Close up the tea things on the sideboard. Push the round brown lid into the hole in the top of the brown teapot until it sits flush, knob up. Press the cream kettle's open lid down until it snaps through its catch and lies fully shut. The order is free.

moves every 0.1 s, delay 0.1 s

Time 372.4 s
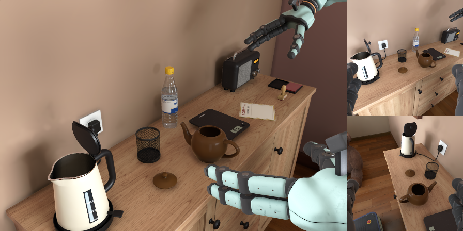C529 R580576500431556454450508586152t500408677i515590678m485590678e695531474 L537577348468532589593494536153t500592677i515409678m485409678e633528328

hold
L496499504499502500500t500496500i500504500m500504500
L490497511497504499500t500493500i500508500m500508500
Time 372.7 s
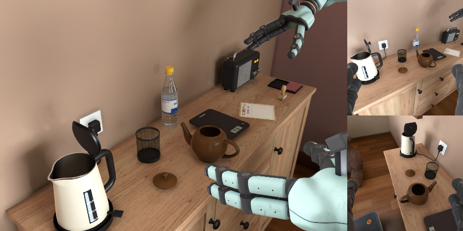C529 R580576500431556454450508586152t500408677i515590678m485590678e695531474 L537576348469532589593494535153t500591677i515411678m485411678e632527327

L481496521495507498500t500490500i500510500m500510500
L473493528493510498500t500490500i500510500m500510500
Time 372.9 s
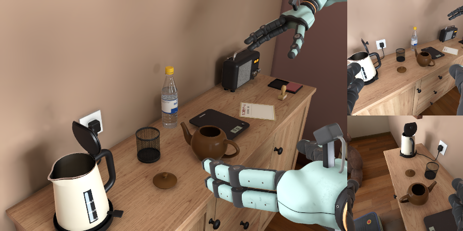C529 R580576500431556455450508586152t500408677i515590678m485590678e695531474 L533576352474536589595494531144t500584677i515418678m485418678e629527326

L468493534491512497500t500491500i500510500m500510500
L465493537491512497500t500493500i500510500m500510500
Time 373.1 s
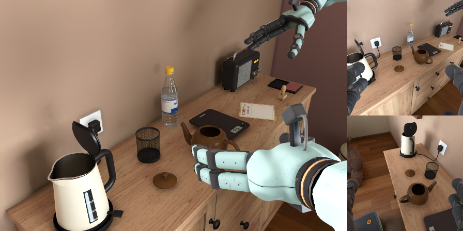C529 R580576500430556455450508586152t500408677i515590678m485590678e695531474 L526574359483543589597493522131t500578677i515424678m485424678e621527324

L465495538491512497500t500494500i500510500m500510500
L465497538491512497500t500494500i500510500m500510500
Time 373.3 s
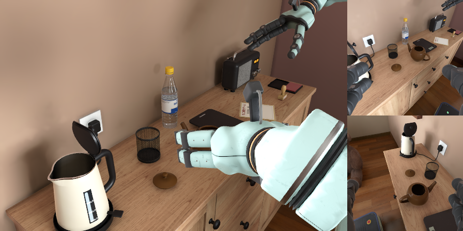C529 R580576500430556455450508586152t500408677i515590678m485590678e695531474 L519573368493549587599492513121t500574677i515431678m485431678e611528322

L465500538491512498500t500493500i500511500m500511500
L465503537491512498500t500493500i500511500m500511500
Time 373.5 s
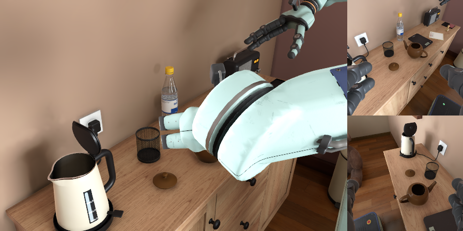C529 R580576500430556455450508586152t500408677i515590678m485590678e695531474 L512573376502555583599490504110t500570677i515437678m485437678e599530320

L467506537490507499500t500492500i500511500m500511500
L468508538488499503500t500492500i500511500m500511500
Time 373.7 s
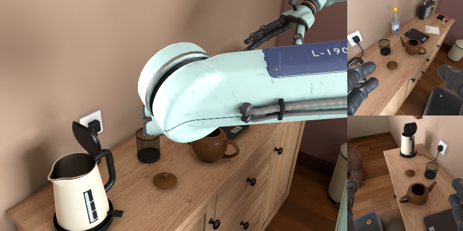C529 R579576500430556455450508586152t500408677i515590678m485590678e695531474 L504575383509561578599489498099t500565677i515444678m485444678e587533320

L469509538487494506500t500491500i500511500m500511500
L470511538487492508500t500491500i500511500m500511500
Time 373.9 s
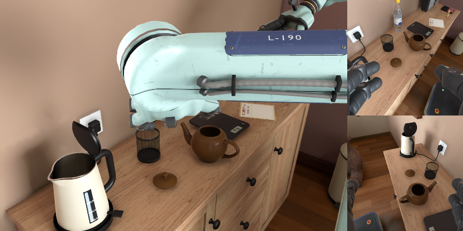C529 R580576500430556455450508586152t500408677i515590678m485590678e695531474 L498577392504569572600492502087t500560677i515451678m485451678e581534321

L469515537487491508500t500491500i500512500m500512500
L469517536487491507500t500492500i500512500m500512500
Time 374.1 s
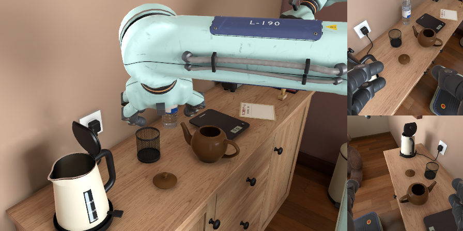C529 R579576500430556455450508586152t500408677i515590678m485590678e695531474 L491580399496576565600498508074t500554677i515458678m485458678e576536324

L470519535487491507500t500491500i500512500m500512500
L471521535487491508500t500490500i500511500m500511500
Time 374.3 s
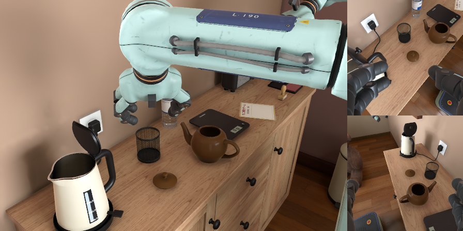C529 R579576500430556455450508586152t500408677i515590678m485590678e695531474 L484584407490581557599503514062t500549677i515465678m485465678e570537328

L471521535486492508500t500489500i500511500m500511500
L471522535486492507500t500489500i500511500m500511500
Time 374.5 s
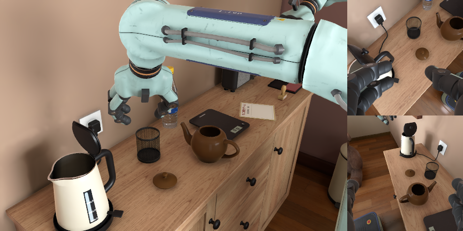C529 R580576500430556455450508586152t500408677i515590678m485590678e695531474 L478589414482586548598510518048t500542677i515472678m485472678e565540334

L470523536486492507500t500489500i500512500m500512500
L470523535486492508500t500489499i500512499m500512499e474517544
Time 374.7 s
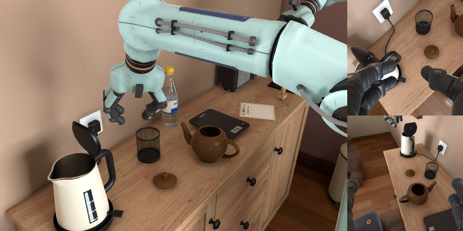C529 R579576500430556455450508586152t500408677i515590678m485590678e695531474 L471594422476590538596516522034t500535677i515479679m485479679e558543343

L471521534487492508500t500489499i500506499m500506499
L473520532488492507500t500489500i500505500m500505500
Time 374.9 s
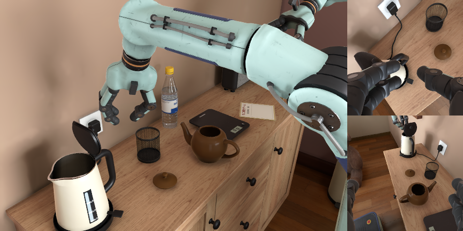C529 R580576500430556455450508586152t500408677i515590678m485590678e695531474 L464599429470591528594523526021t500528677i515485678m485485678e553547353

L478517527489494506500t500489500i500502500m500502500
L483513519491496505500t500495500i500501500m500501500
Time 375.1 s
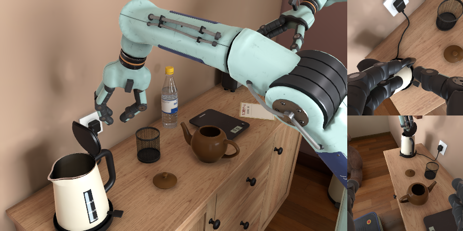C529 R579576500430556455450508586152t500408677i515590678m485590678e695531474 L459602436466592519592529528013t500521677i515486678m485486678e549552364

L489508510495497503500t500493497i500507498m500507498
Lt500499500i500501500m500501500
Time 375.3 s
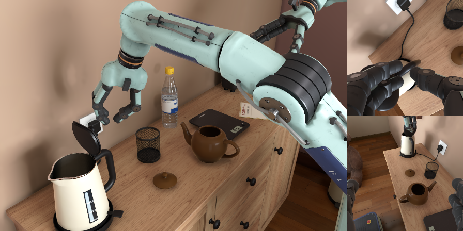C529 R580576500431556455450508586152t500408677i515590678m485590678e695531474 L457604438463592514590532529008t500518676i515488678m485488678e548555370

L499501500t500496500
Lt500492498i500505498m500505498
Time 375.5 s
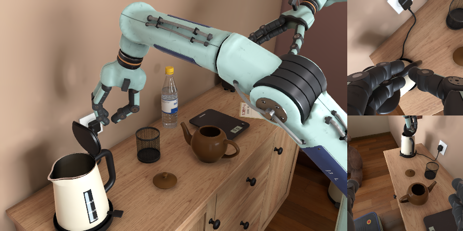C529 R579576500431556455450508586152t500408677i515590678m485590678e695531474 L457605438463592514590532529006t500517676i515489678m485489678e548555370

L500500500t500500501i500498500m500498500
L498500498t500502501i500498501m500498501
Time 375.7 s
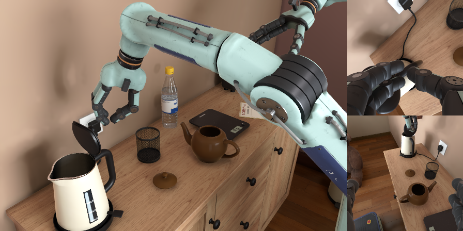C529 R579576500431556454450508586152t500408677i515590678m485590678e695531474 L457605438463592514590532529000t500512675i515491677m485491677e548555370

L494500493t500502501
L489500487
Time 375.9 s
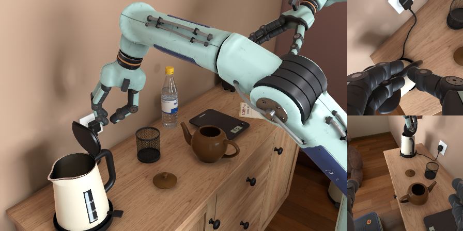C529 R580576500431556454450508586152t500408677i515590678m485590678e695531474 L455605437463592514590532529005t500515676i515488678m485488678e548555370

L484500482t500499500i500499500m500499500
L480500479
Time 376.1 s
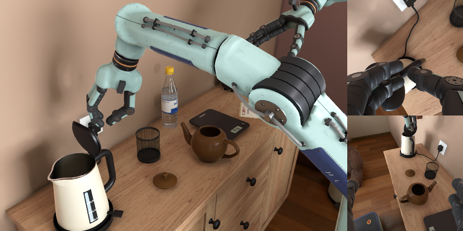C529 R580576500431556454450508586152t500408677i515590678m485590678e695531474 L452605433463592514590532529005t500515676i515487678m485488678e546556369

L479500477499500500500
L478501476
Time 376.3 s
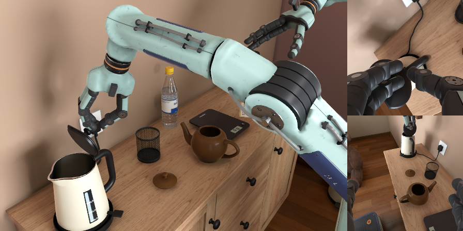C529 R580576500431556455450508586152t500408677i515590678m485590678e695531474 L448605428463592513590532529005t500514676i515487678m485487678e544558368

L478502476
L479504477
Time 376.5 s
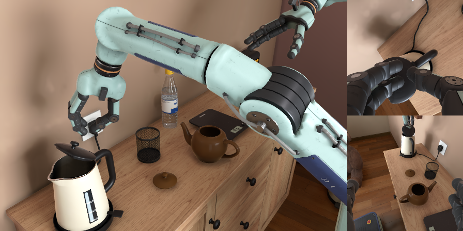C529 R580576500431556454450508586152t500408677i515590678m485590678e695531474 L443605423463592513590532528005t500514676i515487678m485487678e542560367

L479506477500499501500
L482509480
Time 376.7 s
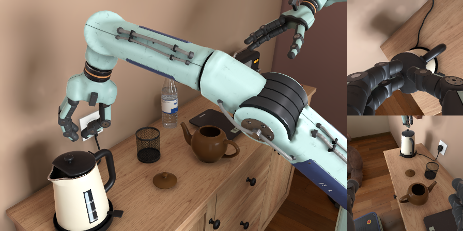C529 R579576500431556455450508586152t500408677i515590678m485590678e695531474 L438606418463592513590533529005t500514676i515487678m485487678e540563366

L486512484
L490512489
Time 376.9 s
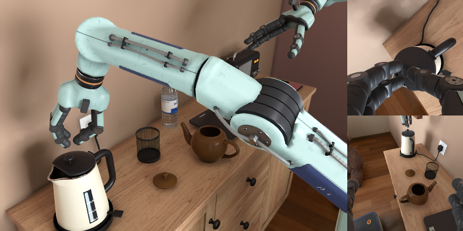C529 R580576500431556454450508586152t500408677i515590678m485590678e695531474 L435609414462592513590533529005t500514676i515487678m485487678e538564365

L494510494
L497507497
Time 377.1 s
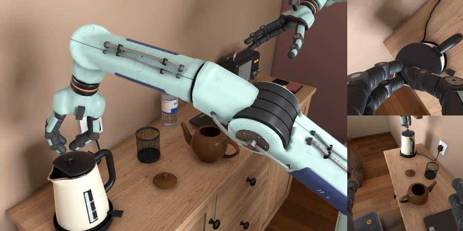C529 R579576500431556454450508586152t500408677i515590678m485590678e695531474 L434611413462592513590533529005t500514676i515487678m485487678e537565364

hold
hold
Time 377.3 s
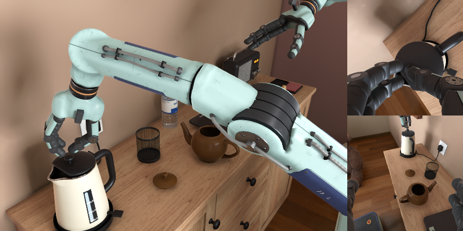C529 R579576500431556454450508586152t500408677i515590678m485590678e695531474 L433612412462592513590533529005t500514676i515487678m485487678e537565364

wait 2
L500501500
L500503500
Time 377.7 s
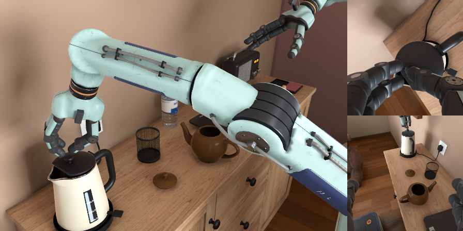C529 R580576500431556454450508586152t500408677i515590678m485590678e695531474 L433612413462592513590533529005t500514676i515487678m485487678e537565363

L500505500
L500506500
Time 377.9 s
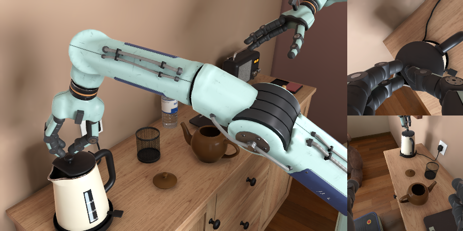C529 R580576500431556454450508586152t500408677i515590678m485590678e695531474 L433613413462592513590533529005t500514676i515487678m485487678e537565363

L500506500
L500506500
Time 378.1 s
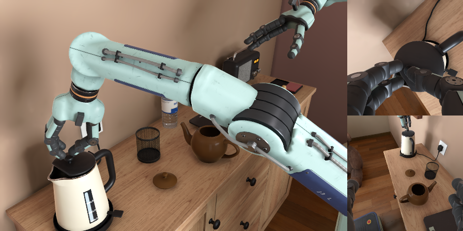C529 R579576500431556454450508586152t500408677i515590678m485590678e695531474 L433614413462592513590533529005t500514676i515487678m485487678e537564363

L500506499
L500507499
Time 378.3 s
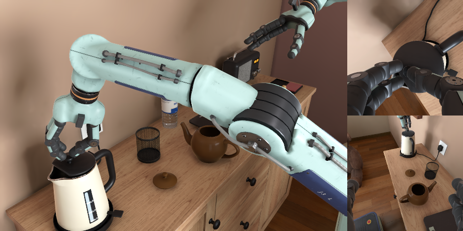C529 R580576500431556454450508586152t500408677i515590678m485590678e695531474 L434615413462592513590533529005t500514676i515487678m485487678e538564362

L499508499t500501501
L498510499
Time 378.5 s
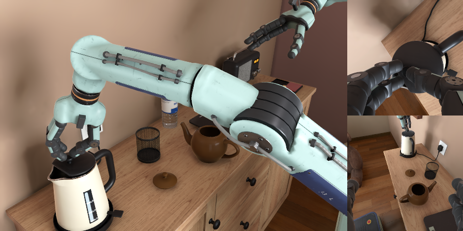C529 R580576500430556454450508586152t500408677i515590678m485590678e695531474 L434616413462592513590533529003t500512675i515487678m485487678e538564362

L497512499t500504502
L497513499t500505503
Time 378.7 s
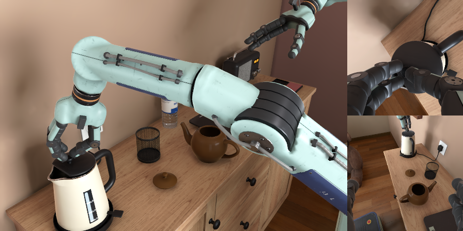C529 R580576500430556454450508586152t500408677i515590678m485590678e695531474 L434616413462591513590533529002t500511675i515487678m485487678e538564361

L496515498
L496517498t500508504
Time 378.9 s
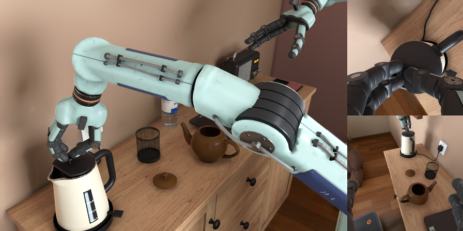C529 R580576500430556454450508586152t500408677i515590678m485590678e695531474 L435616413462591513590533529000t500510674i515487678m485487678e538563361

L495518498
L495518498t500511505
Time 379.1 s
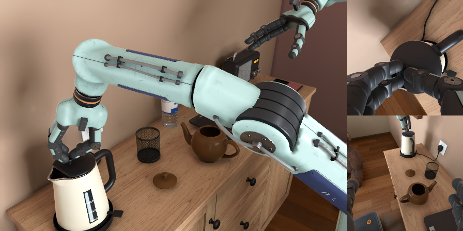C529 R580576500430556454450508586152t500408677i515590678m485590678e695531474 L435617413462591514590533529000t500509674i515487678m485487678e538563361

L495520498t500512506
L494522498t500514507
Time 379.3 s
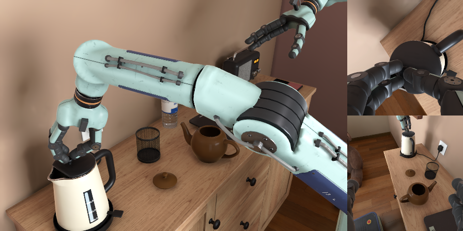C529 R580576500430556454450508586152t500408677i515590678m485590678e695531474 L435617413461591514590533529000t500508673i515487678m485487678e538563360

L494524498t500515507
L494526498t500517508
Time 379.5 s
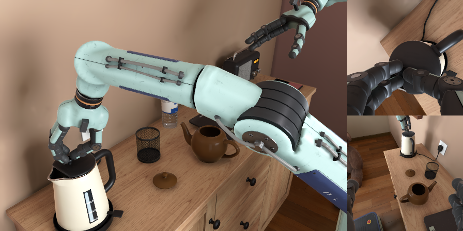C529 R580576500430555454450508586152t500408677i515590678m485590678e695531474 L435618413461591514589534529000t500508673i515487678m485486678e538563360

L493528498t500519509m500502500
L493530498t500521509
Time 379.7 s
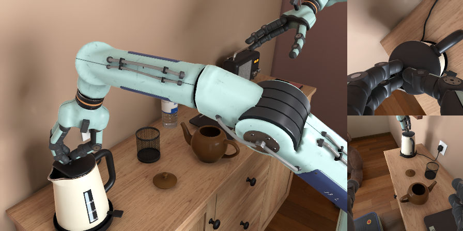C529 R581576500430555454450508586152t500408677i515590678m485590678e695531474 L435618413461591514589534529000t500507673i515487678m485485679e539562360

L496503500500500500500t500523510m500504499
L496503500500500499500t500525510
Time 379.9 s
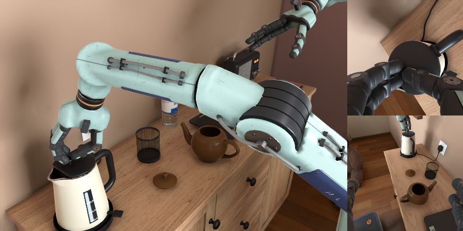C529 R581576500430555455450508586152t500408677i515590678m485590678e695531474 L435618413460591514589535529000t500508673i515487678m485485679e539562359

Lt500509503m500504499
Lt500503501m500501500
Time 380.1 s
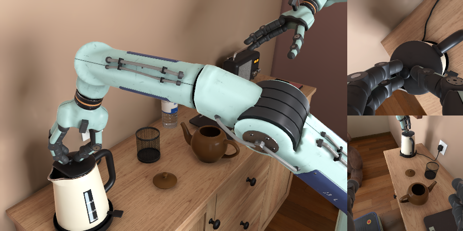C529 R579576500431556454450508586152t500408677i515590678m485590678e695531474 L434618413461591514589534530012t500522680i515487678m485488678e539562360

R500500500 L500505501t500502500m500499500
R499501500 Lt500501500
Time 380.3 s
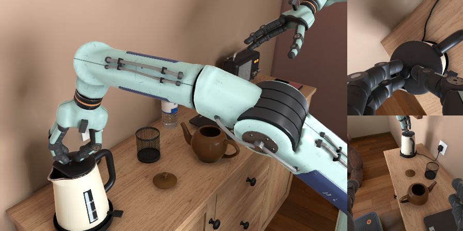C529 R580576500431556454450508586152t500408677i515590678m485590678e695531474 L435618413461591514589534530012t500521680i515487678m485488678e539562360

Lt500499499
L499497500t500502499i500497500m500496500
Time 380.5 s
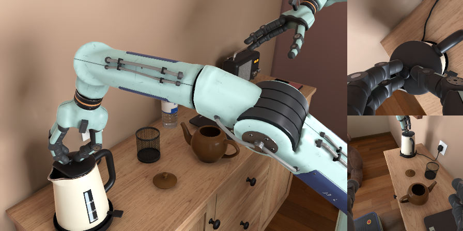C529 R580576500431556455450508586152t500408677i515590678m485590678e695531474 L435618413461591514589534529012t500521679i515487678m485487678e539562360

L499486501501499499500t500506499i500493500m500492500
L505474504t500506498i500490500m500489500
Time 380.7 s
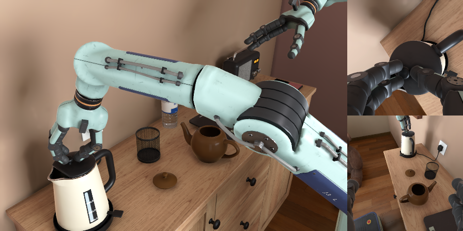C529 R579576500431556455450508586152t500408677i515590678m485590678e695531474 L434617413461591514590533530014t500522679i515486678m485485678e539563361

L513467509502498498500i500491500m500491500
R501500500 L524478518502498498500
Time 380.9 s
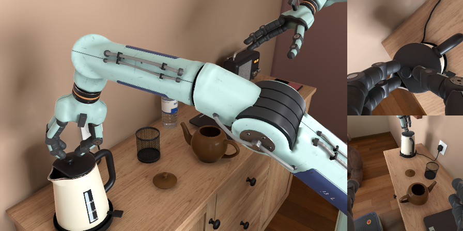C529 R579576500431556455450508586152t500408677i515590678m485590678e695531474 L436611414462591515590532531025t500526677i515479678m485478678e540561363

L533499525502498498500m500498500
L538512529502498497500
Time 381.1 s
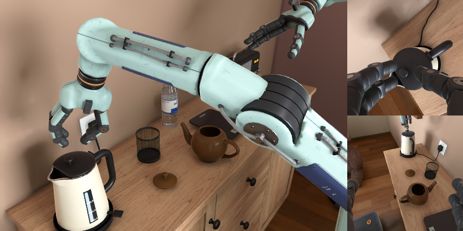C529 R579576500431556454450508586152t500408677i515590678m485590678e695531474 L442607419463592516590530533029t500527677i515476678m485475678e543557362

L540514529502498497500
L540516530502498497500
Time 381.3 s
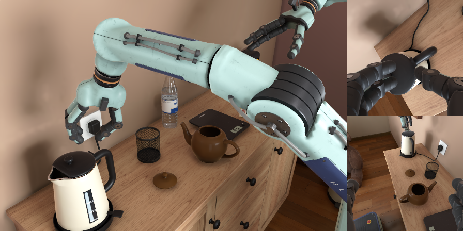C529 R579576500431556454450508586152t500408677i515590678m485590678e695531474 L450610425465592517589528535029t500527677i515475678m485475678e547553362

L541516530502498497500
L541516530503498497500e511490499
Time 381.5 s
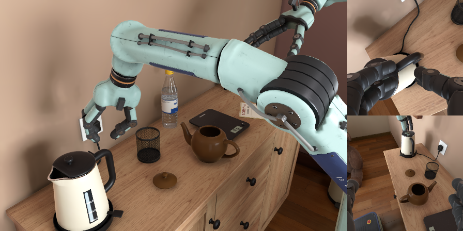C529 R579576500431556454450508586152t500408677i515590678m485590678e695531474 L459614432466592517589526537029t500527677i515475678m485475678e551550362

L540515530503498497500e509492500
L540516530502498497500
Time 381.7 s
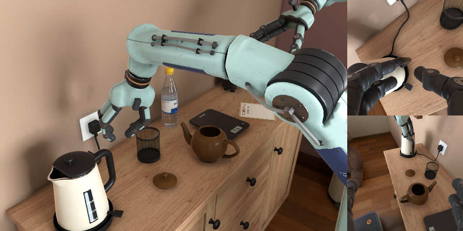C529 R579576500431556454450508586152t500408677i515590678m485590678e695531474 L468617438467593519589523539029t500527677i515475678m485475678e553548362

R500500500 L540516530502498497500
L541516530502498497500
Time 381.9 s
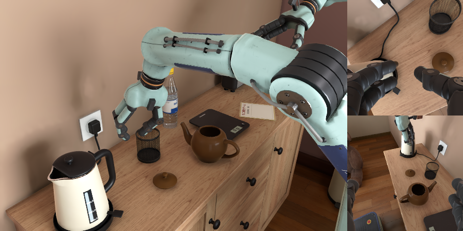C529 R579576500431556454450508586152t500408677i515590678m485590678e695531474 L476621445469593519589521541029t500527677i515475678m485475678e555547364

L541515529503498497500
L539515528503498498500
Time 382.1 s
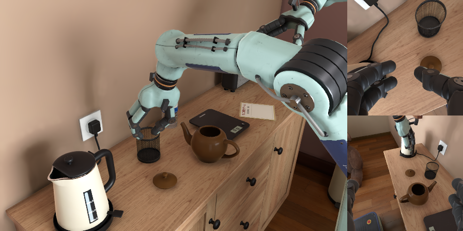C529 R579576500431556454450508586152t500408677i515590678m485590678e695531474 L485624451470593520589519542029t500527677i515475678m485475678e557546366

L537515527502498498500
L531512523502498498500
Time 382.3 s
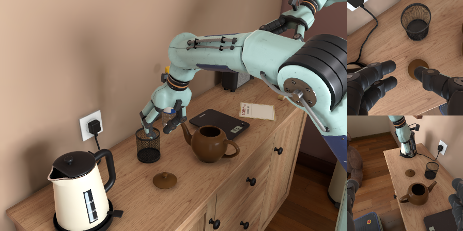C529 R579576500431556454450508586152t500408677i515590678m485590678e695531474 L494627458471593522588517544029t500527677i515475678m485475678e559545368

L522509517502499498500
L513505509
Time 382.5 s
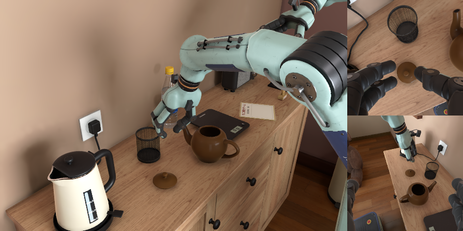C529 R580576500431556454450508586152t500408677i515590678m485590678e695531474 L500630462472593522588515546029t500527677i515475678m485475678e560545370

L505502504500500499500
hold
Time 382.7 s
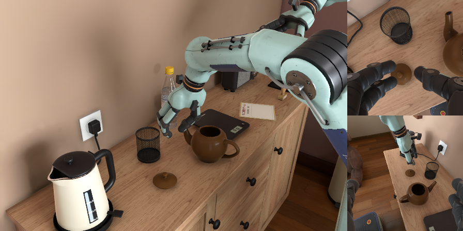C529 R579576500431556454450508586152t500408677i515590678m485590678e695531474 L502630464473593523588514546029t500527677i515475678m485475678e560545371

hold
L499501499
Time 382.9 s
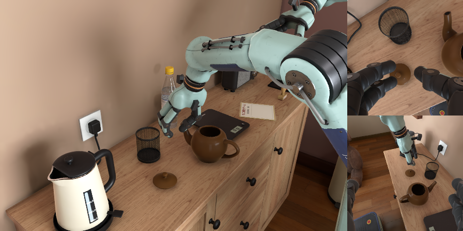C529 R579576500431556454450508586152t500408677i515590678m485590678e695531474 L502631464473594523588514546029t500527677i515475678m485475678e560545371

L497507497
L494514494
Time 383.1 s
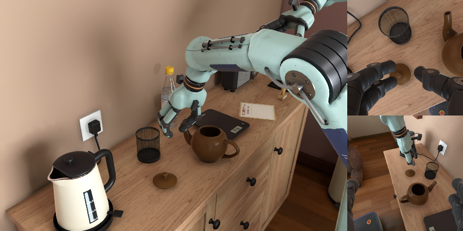C529 R579576500431556454450508586152t500408677i515590678m485590678e695531474 L502631464473594523588514546029t500527677i515475678m485475678e560545371

L490522490
L487527488e488508494
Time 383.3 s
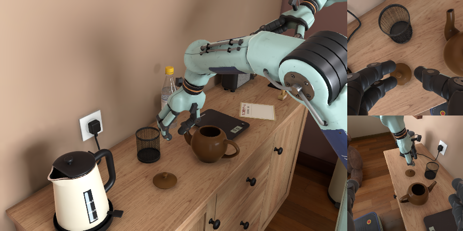C529 R579576500431556454450508586152t500408677i515590678m485590678e695531474 L500635462473594523588514546029t500527677i515475678m485475678e558546370

L486532488501500500500
L487534488
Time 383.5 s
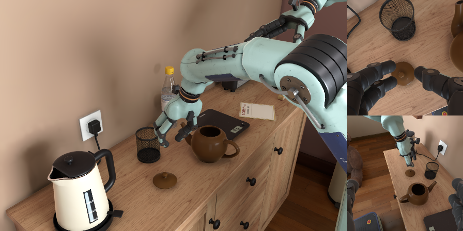C529 R580576500431556454450508586152t500408677i515590678m485590678e695531474 L497641460473594523588514546029t500527677i515475678m485475678e555548369

L489535490
L492536492
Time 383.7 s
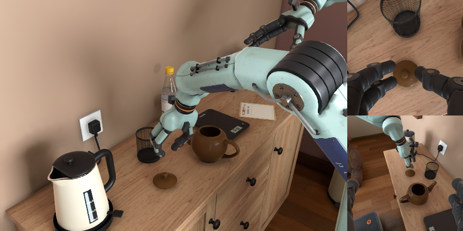C529 R579576500431556454450508586152t500408677i515590678m485590678e695531474 L495649457473593523588514546029t500527677i515475678m485475678e553550369

L496534496
L498529498
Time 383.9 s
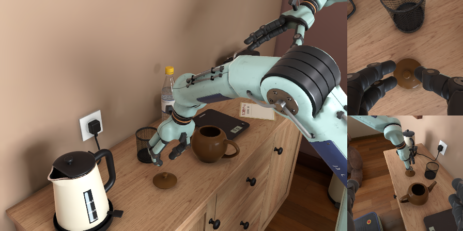C529 R579576500431556455450508586152t500408677i515590678m485590678e695531474 L493656456473594523588514546029t500527677i515475678m485475678e551553371

L500521499
L500514499
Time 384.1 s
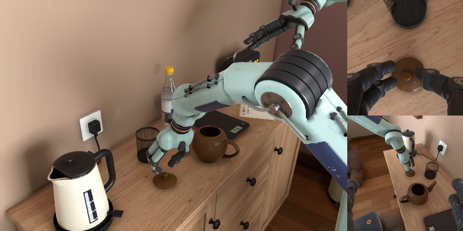C529 R579576500431556455450508586152t500408677i515590678m485590678e695531474 L493662456473593523588514546029t500527677i515475678m485475678e549554372

hold
L500502500
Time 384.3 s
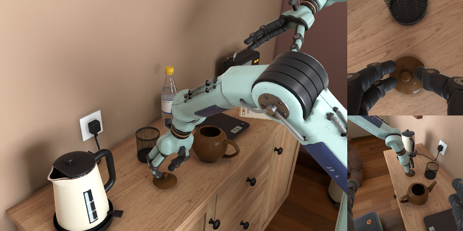C529 R579576500431556455450508586152t500408677i515590678m485590678e695531474 L493665455473593523588514546029t500527677i515475678m485475678e549555372

hold
hold
L500502500t500496500i500503500m500503500
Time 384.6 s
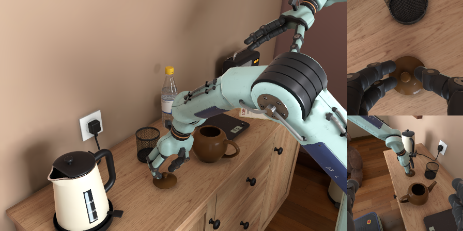C529 R579576500431556454450508586152t500408677i515590678m485590678e695531474 L493665456473593523588514546029t500527677i515475678m485475678e549555372

L500504500t500495500i500505500m500505500
L500504501t500495500i500505500
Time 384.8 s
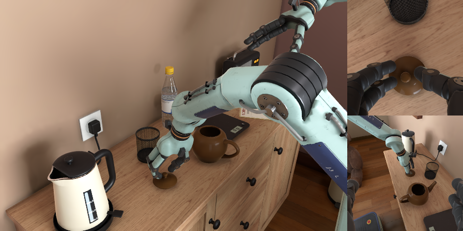C529 R579576500431556454450508586152t500408677i515590678m485590678e695531474 L493666455473593523588514546026t500525677i515477678m485476678e549555373

L500503501t500495500i500505500m500505500
Lt500495500i500505500m500505500
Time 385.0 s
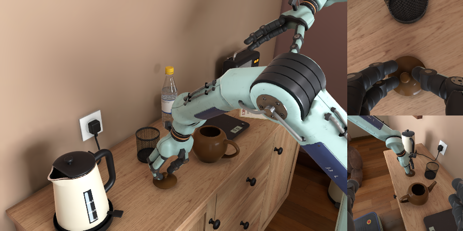C529 R579576500431556454450508586152t500408677i515590678m485590678e695531474 L493666456473593523588514546020t500522677i515480678m485479678e549555373

Lt500495500i500505500m500505500
Lt500495500i500505500m500505500
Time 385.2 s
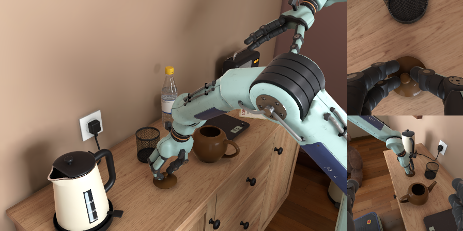C529 R579576500431556454450508586152t500408677i515590678m485590678e695531474 L493667456473593523588514546014t500519677i515483678m485482678e549555373

Lt500500499i500505500m500499500
Li500505500m500500499
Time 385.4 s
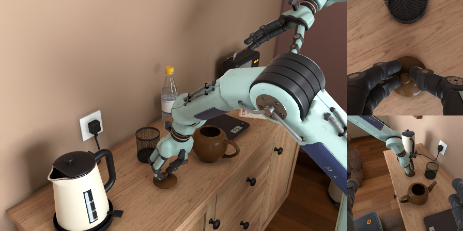C529 R579576500431556454450508586152t500408677i515590678m485590678e695531474 L493667456473593523588514546011t500518677i515486678m485482679e549555373

Li500505500m500500499
Li500505500
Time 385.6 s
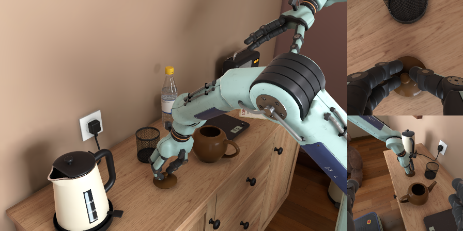C529 R579576500431556454450508586152t500408677i515590678m485590678e695531474 L493667456473593523588514546011t500519676i515489678m485482678e549555373

Lt500495499i500502499m500504499
Lt500490497i500505497m500508498
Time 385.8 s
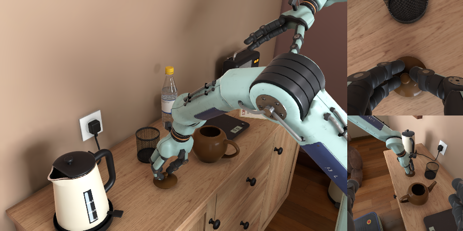C529 R579576500431556454450508586152t500408677i515590678m485590678e695531474 L493667456473593523588514546010t500519676i515492678m485482678e549555373

Lt500487495i500507496m500511496
Lm500511496
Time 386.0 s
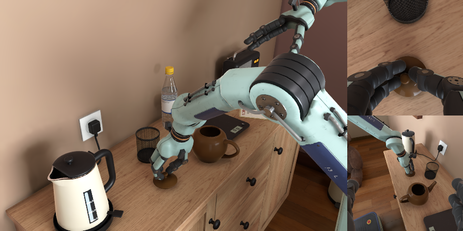C529 R579576500431556454450508586152t500408677i515590678m485590678e695531474 L493667456473593523588514546005t500516676i515494676m485482678e549555373

Li500504498m500513496
hold
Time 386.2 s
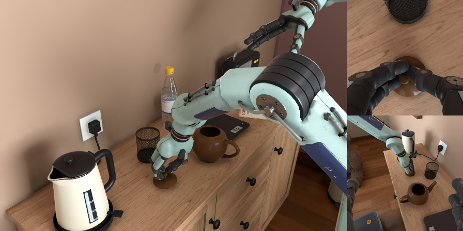C529 R579576500431556454450508586152t500408677i515590678m485590678e695531474 L493667456473593523588514546002t500515675i515498674m485482678e549555373

hold
L501493500
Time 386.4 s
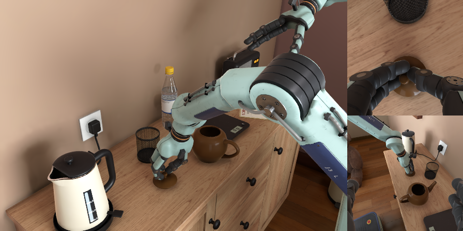C529 R579576500431556454450508586152t500408677i515590678m485590678e695531474 L493667456473593523588514546002t500515675i515499674m485482678e549555373

L502484501500501500500
L503473503500503500500
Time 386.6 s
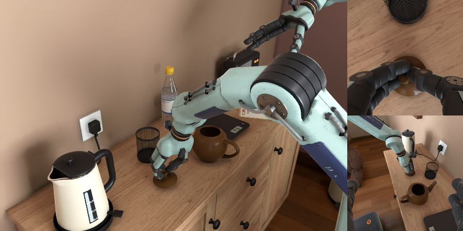C529 R579576500431556454450508586152t500408677i515590678m485590678e695531474 L493664456473593524588514545002t500515675i515499674m485482678e550554372

L504464504500503500500
L505458504500503500500
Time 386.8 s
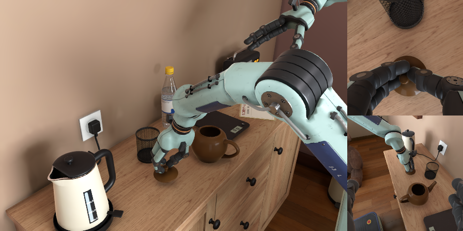C529 R579576500431556454450508586152t500408677i515590678m485590678e695531474 L494656457474593524589514543002t500515675i515499674m485482678e551552370

L507456506500504500500e508490489
L511457509500504499500
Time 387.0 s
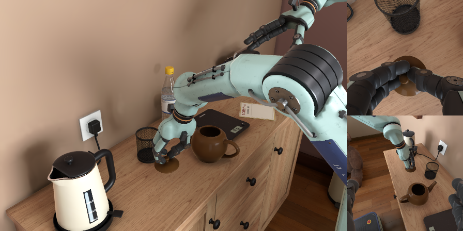C529 R580576500431556454450508586152t500408677i515590678m485590678e695531474 L496646458474593525590514541002t500515675i515499674m485482678e553549368

L515461513500504499500
L522467520500504500500i500501500m500514495
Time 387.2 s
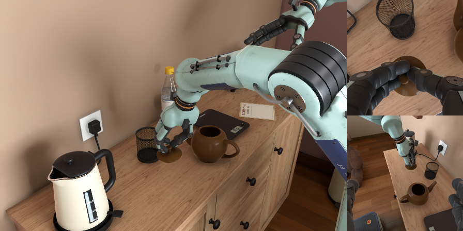C529 R579576500431556454450508586152t500408677i515590678m485590678e695531474 L499638461476593526592513538002t500515675i515499674m485482678e556547367

L528475525500504500500
L532485528500504500500
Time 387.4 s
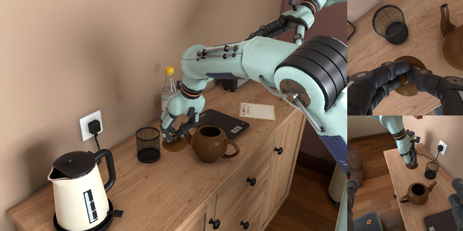C529 R580576500431556454450508586152t500408677i515590678m485590678e695531474 L505632466476593527593514535002t500515675i515499674m485482678e558546369

L533494529500504500500
L534499530500504500500
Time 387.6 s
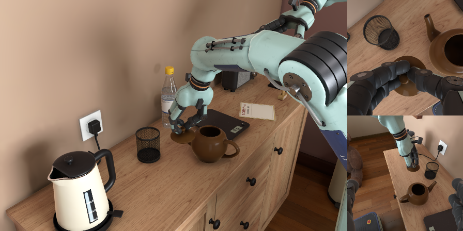C529 R579576500431556455450508586152t500408677i515590678m485590678e695531474 L512631472477593528594514532002t500515675i515499674m485482678e560545373

L534500530500504500500
L535501530500504500500
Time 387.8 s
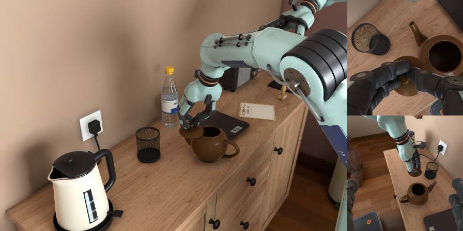C529 R579576500431556455450508586152t500408677i515590678m485590678e695531474 L519630479478593528595514530002t500515675i515499674m485482678e562546377

L534502529500503500500
L529505525500503500500e504504518
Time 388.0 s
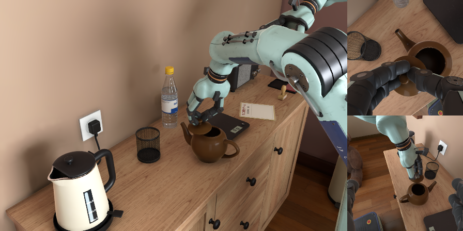C529 R579576500431556455450508586152t500408677i515590678m485590678e695531474 L527631485478593528595514527002t500515675i515499674m485482678e564546382

L523509520
L513511512
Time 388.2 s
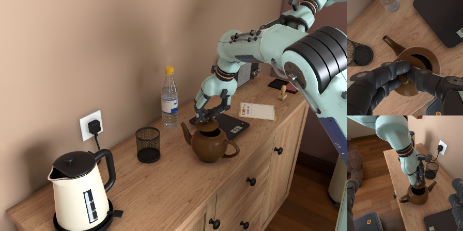C529 R580576500431556455450508586152t500408677i515590678m485590678e695531474 L532633490479594528596514526002t500515675i515499674m485482678e565547385

L507511506501501500500
L502507501
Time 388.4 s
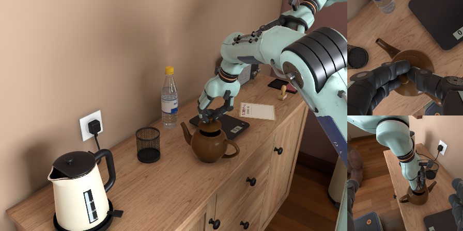C529 R580576500431556454450508586152t500408677i515590678m485590678e695531474 L533635491479593529596514525002t500515675i515499674m485482678e565548387

hold
hold
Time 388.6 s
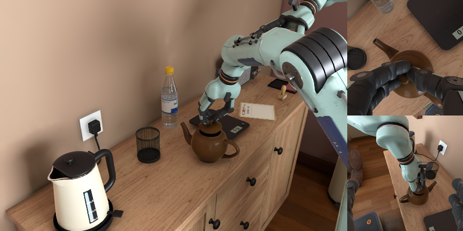C529 R579576500431556454450508586152t500408677i515590678m485590678e695531474 L533636491479593529596514525002t500515675i515499674m485482678e565548387

hold
L500500500t500491497m500515494
L500502500
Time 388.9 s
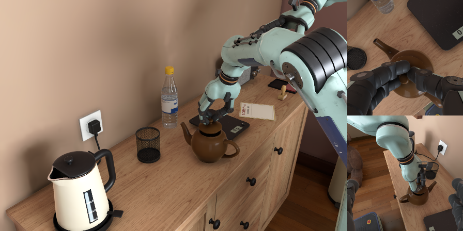C529 R579576500431556454450508586152t500408677i515590678m485590678e695531474 L533636491479593529596514525002t500515675i515499674m485482678e565548387

L500504501
L500506501
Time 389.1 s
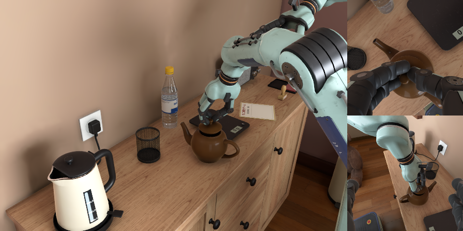C529 R579576500431556454450508586152t500408677i515590678m485590678e695531474 L533637492479593529596514525002t500515676i515499674m485482678e564548387

L500506500
L500506500
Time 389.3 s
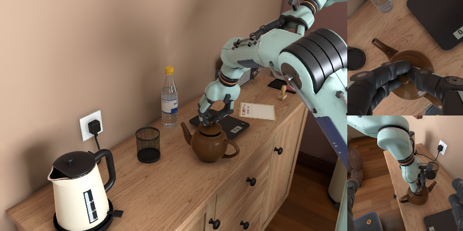C529 R579576500431556454450508586152t500408677i515590678m485590678e695531474 L534638492479593529596514525002t500515676i515499674m485482678e564548387

L500505500
L500505500
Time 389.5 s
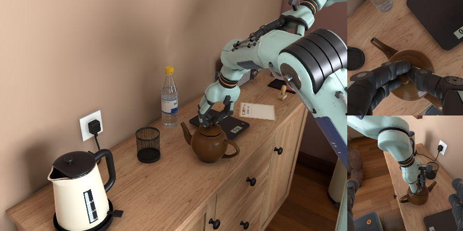C529 R579576500431556454450508586152t500408677i515590678m485590678e695531474 L534639492479593529596514525002t500515676i515499674m485482678e564549388

L500506499
L500506499
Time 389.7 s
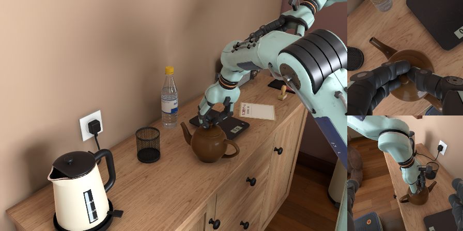C529 R580576500431556454450508586152t500408677i515590678m485590678e695531474 L534640492479593530596514525002t500515676i515499674m485482678e564549388

L500508500
L500509500
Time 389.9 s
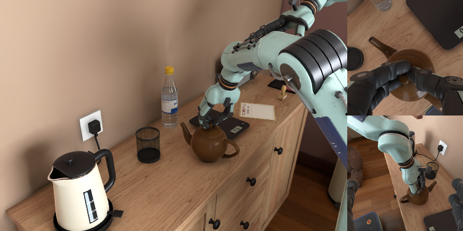C529 R580576500431556455450508586152t500408677i515590678m485590678e695531474 L534641492479593530596514525002t500515676i515499674m485482678e564549388

L500509499
L499512499
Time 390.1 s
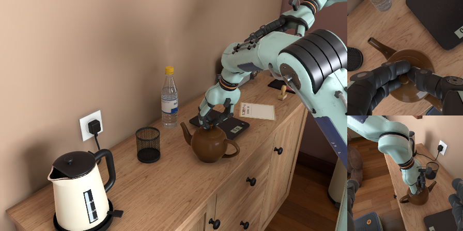C529 R580576500430556455450508586152t500408677i515590678m485590678e695531474 L534641492478593530596514525002t500515676i515499674m485482677e564549388

L499514499
L499516499t500488495i500501500m500513497
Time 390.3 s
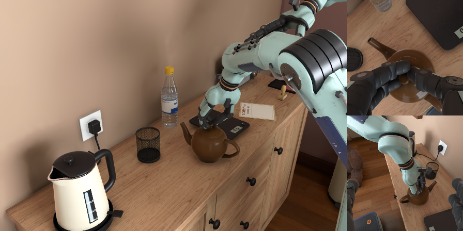C529 R580576500430556455450508586152t500408677i515590678m485590678e695531474 L534641492478593530596514525002t500514676i515499674m485482677e564549388

L499500500
Lt500490496m500512497
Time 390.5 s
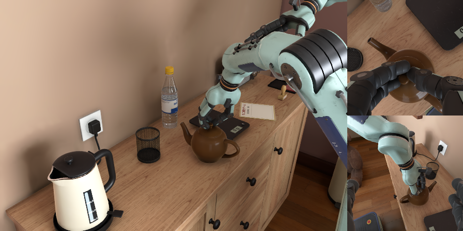C529 R580576500430556455450508586152t500408677i515590678m485590678e695531474 L534641492479593529596514525001t500514675i515499674m485481678e564549388

L498501501
hold
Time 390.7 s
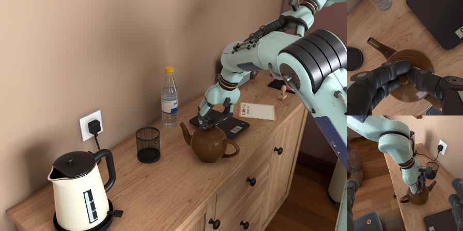C529 R579576500431556454450508586152t500408677i515590678m485590678e695531474 L534641492479593529596514525001t500514676i515499674m485482678e564549389

Lt500489495m500513496
hold
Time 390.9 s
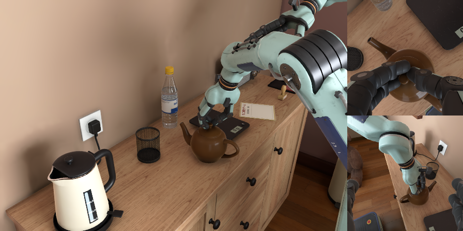C529 R579576500431556454450508586152t500408677i515590678m485590678e695531474 L534641492479593529596514525001t500514676i515499674m485482678e564549388

L500500499
L500498499
L500496499
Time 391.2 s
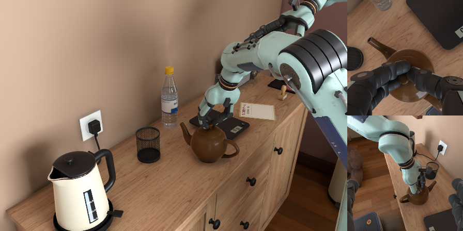C529 R579576500431556454450508586152t500408677i515590678m485590678e695531474 L534641492479593529596514525002t500514676i515499674m485482678e564549388

hold
hold
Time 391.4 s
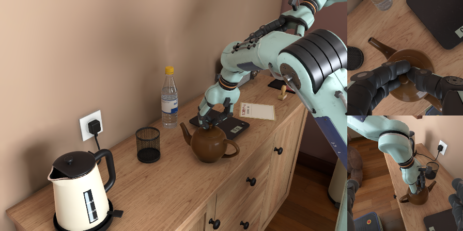C529 R579576500431556454450508586152t500408677i515590678m485590678e695531474 L533640492479593529596514525001t500514676i515499674m485481678e564549388

hold
L500499500t500490496
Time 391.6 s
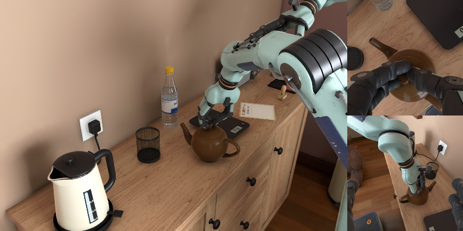C529 R579576500431556454450508586152t500408677i515590678m485590678e695531474 L534640492479593529596514525002t500514676i515499674m485481678e564549388

L500500500t500496498m500506498
L500502500t500501500i500499500m500499500
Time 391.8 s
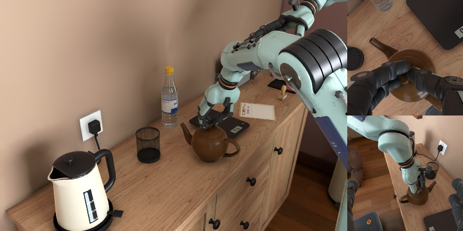C529 R579576500431556454450508586152t500408677i515590678m485590678e695531474 L534640492479593529596514525002t500515676i515499674m485481678e564549388

L500503500
L500504500m500499500
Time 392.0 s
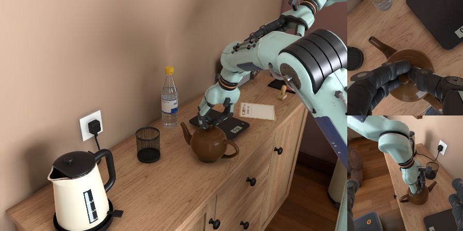C529 R579576500431556454450508586152t500408677i515590678m485590678e695531474 L533641492479593529596514525004t500516676i515499674m485480678e564549388

L500506500t500500499i500498500m500499500
L500507500t500502500i500497500m500498500
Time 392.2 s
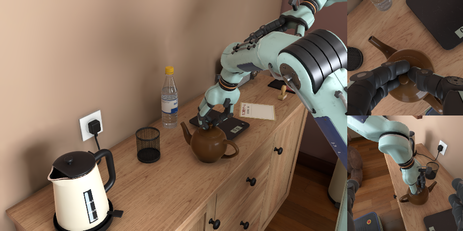C529 R580576500431556454450508586152t500408677i515590678m485590678e695531474 L534641492479593530596514525005t500516676i515498674m485480678e564549388

L500509499t500507500i500492501m500494500
Lt500512501i500483502m500490500
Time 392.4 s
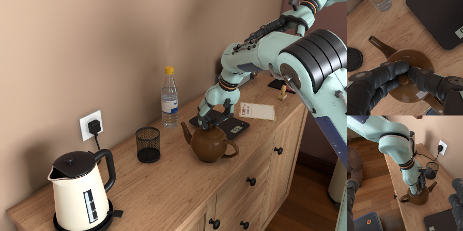C529 R580576500431556455450508586152t500408677i515590678m485590678e695531474 L534642492479593530596514525008t500517675i515495675m485477678e564549388

L499507498t500518502i500479503m500487500
L499500499t500521502i500479503m500485500
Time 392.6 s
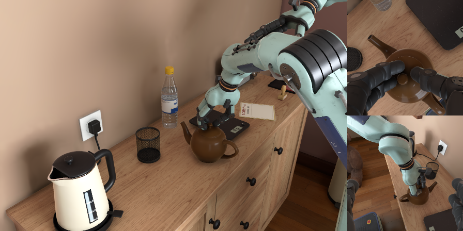C529 R580576500431556454450508586152t500408677i515590678m485590678e695531474 L534642492479593530596514525028t500526676i515483676m485470678e564549388

L500491499t500521501i500483502m500487500
L502478497t500509500i500488501m500495500
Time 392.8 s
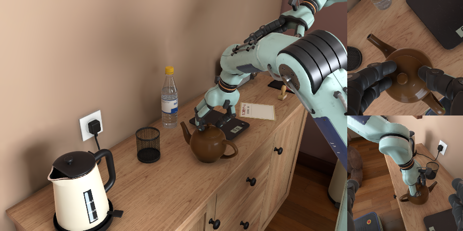C529 R579576500431556454450508586152t500408677i515590678m485590678e695531474 L533641492479593529596514525052t500540677i515471678m485461678e564549388

L504469494t500498500m500501500
L507465489t500494500m500504500
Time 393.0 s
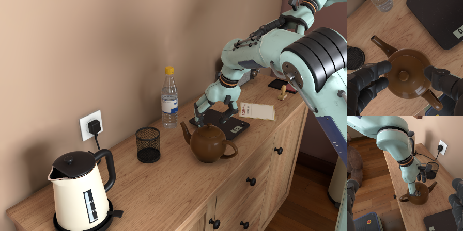C529 R579576500431556454450508586152t500408677i515590678m485590678e695531474 L534634490479593530596514525057t500542677i515466678m485460678e566547386

L509465484t500495500m500504500
L511468479m500503500
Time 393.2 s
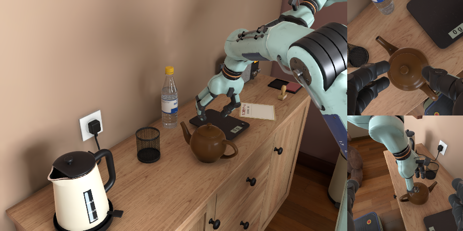C529 R579576500431556454450508586152t500408677i515590678m485590678e695531474 L536627487479593530596514525053t500538677i515465678m485462678e568543381

L512472478
L510477481t500499500
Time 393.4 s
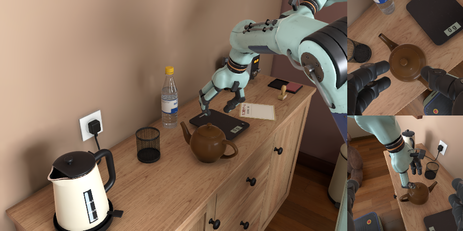C529 R579576500431556454450508586152t500408677i515590678m485590678e695531474 L539621482479593530596514525051t500538677i515465678m485464678e571540376

L508483487
L504492493
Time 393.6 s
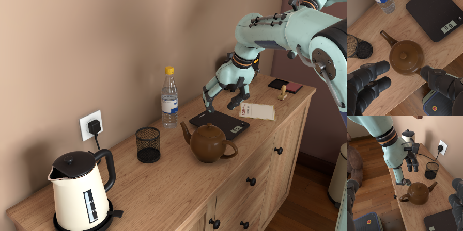C529 R579576500431556454450508586152t500408677i515590678m485590678e695531474 L541617479479593530596514525051t500537677i515465678m485464678e572538372

L501498498
hold
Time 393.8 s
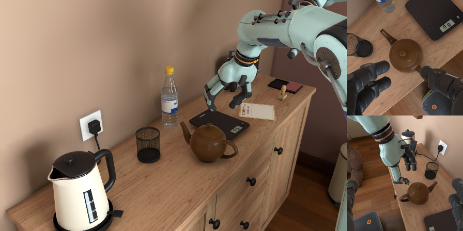C529 R579576500431556454450508586152t500408677i515590678m485590678e695531474 L541616479479593530596514525050t500537677i515465678m485464678e573537372

hold
hold
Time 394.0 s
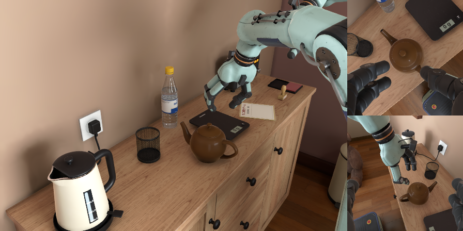C529 R579576500431556454450508586152t500408677i515590678m485590678e695531474 L541616479479593529596514525050t500537677i515465678m485464678e573537372

hold
hold
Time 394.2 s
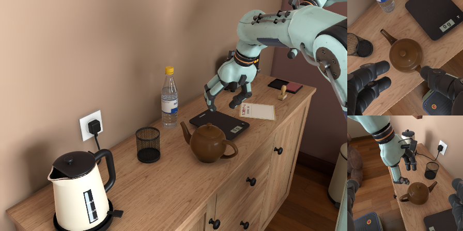C529 R579576500431556454450508586152t500408677i515590678m485590678e695531474 L541616479479593529596514525050t500537677i515465678m485464678e573537372

hold
hold
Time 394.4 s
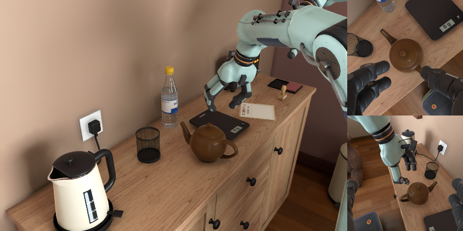C529 R579576500431556454450508586152t500408677i515590678m485590678e695531474 L541616479479593529596514525050t500537677i515465678m485464678e573538372

hold
hold
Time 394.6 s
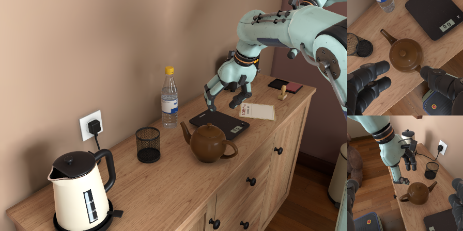C529 R579576500431556454450508586152t500408677i515590678m485590678e695531474 L541616479479593529596514525050t500537677i515465678m485464678e573538372

done
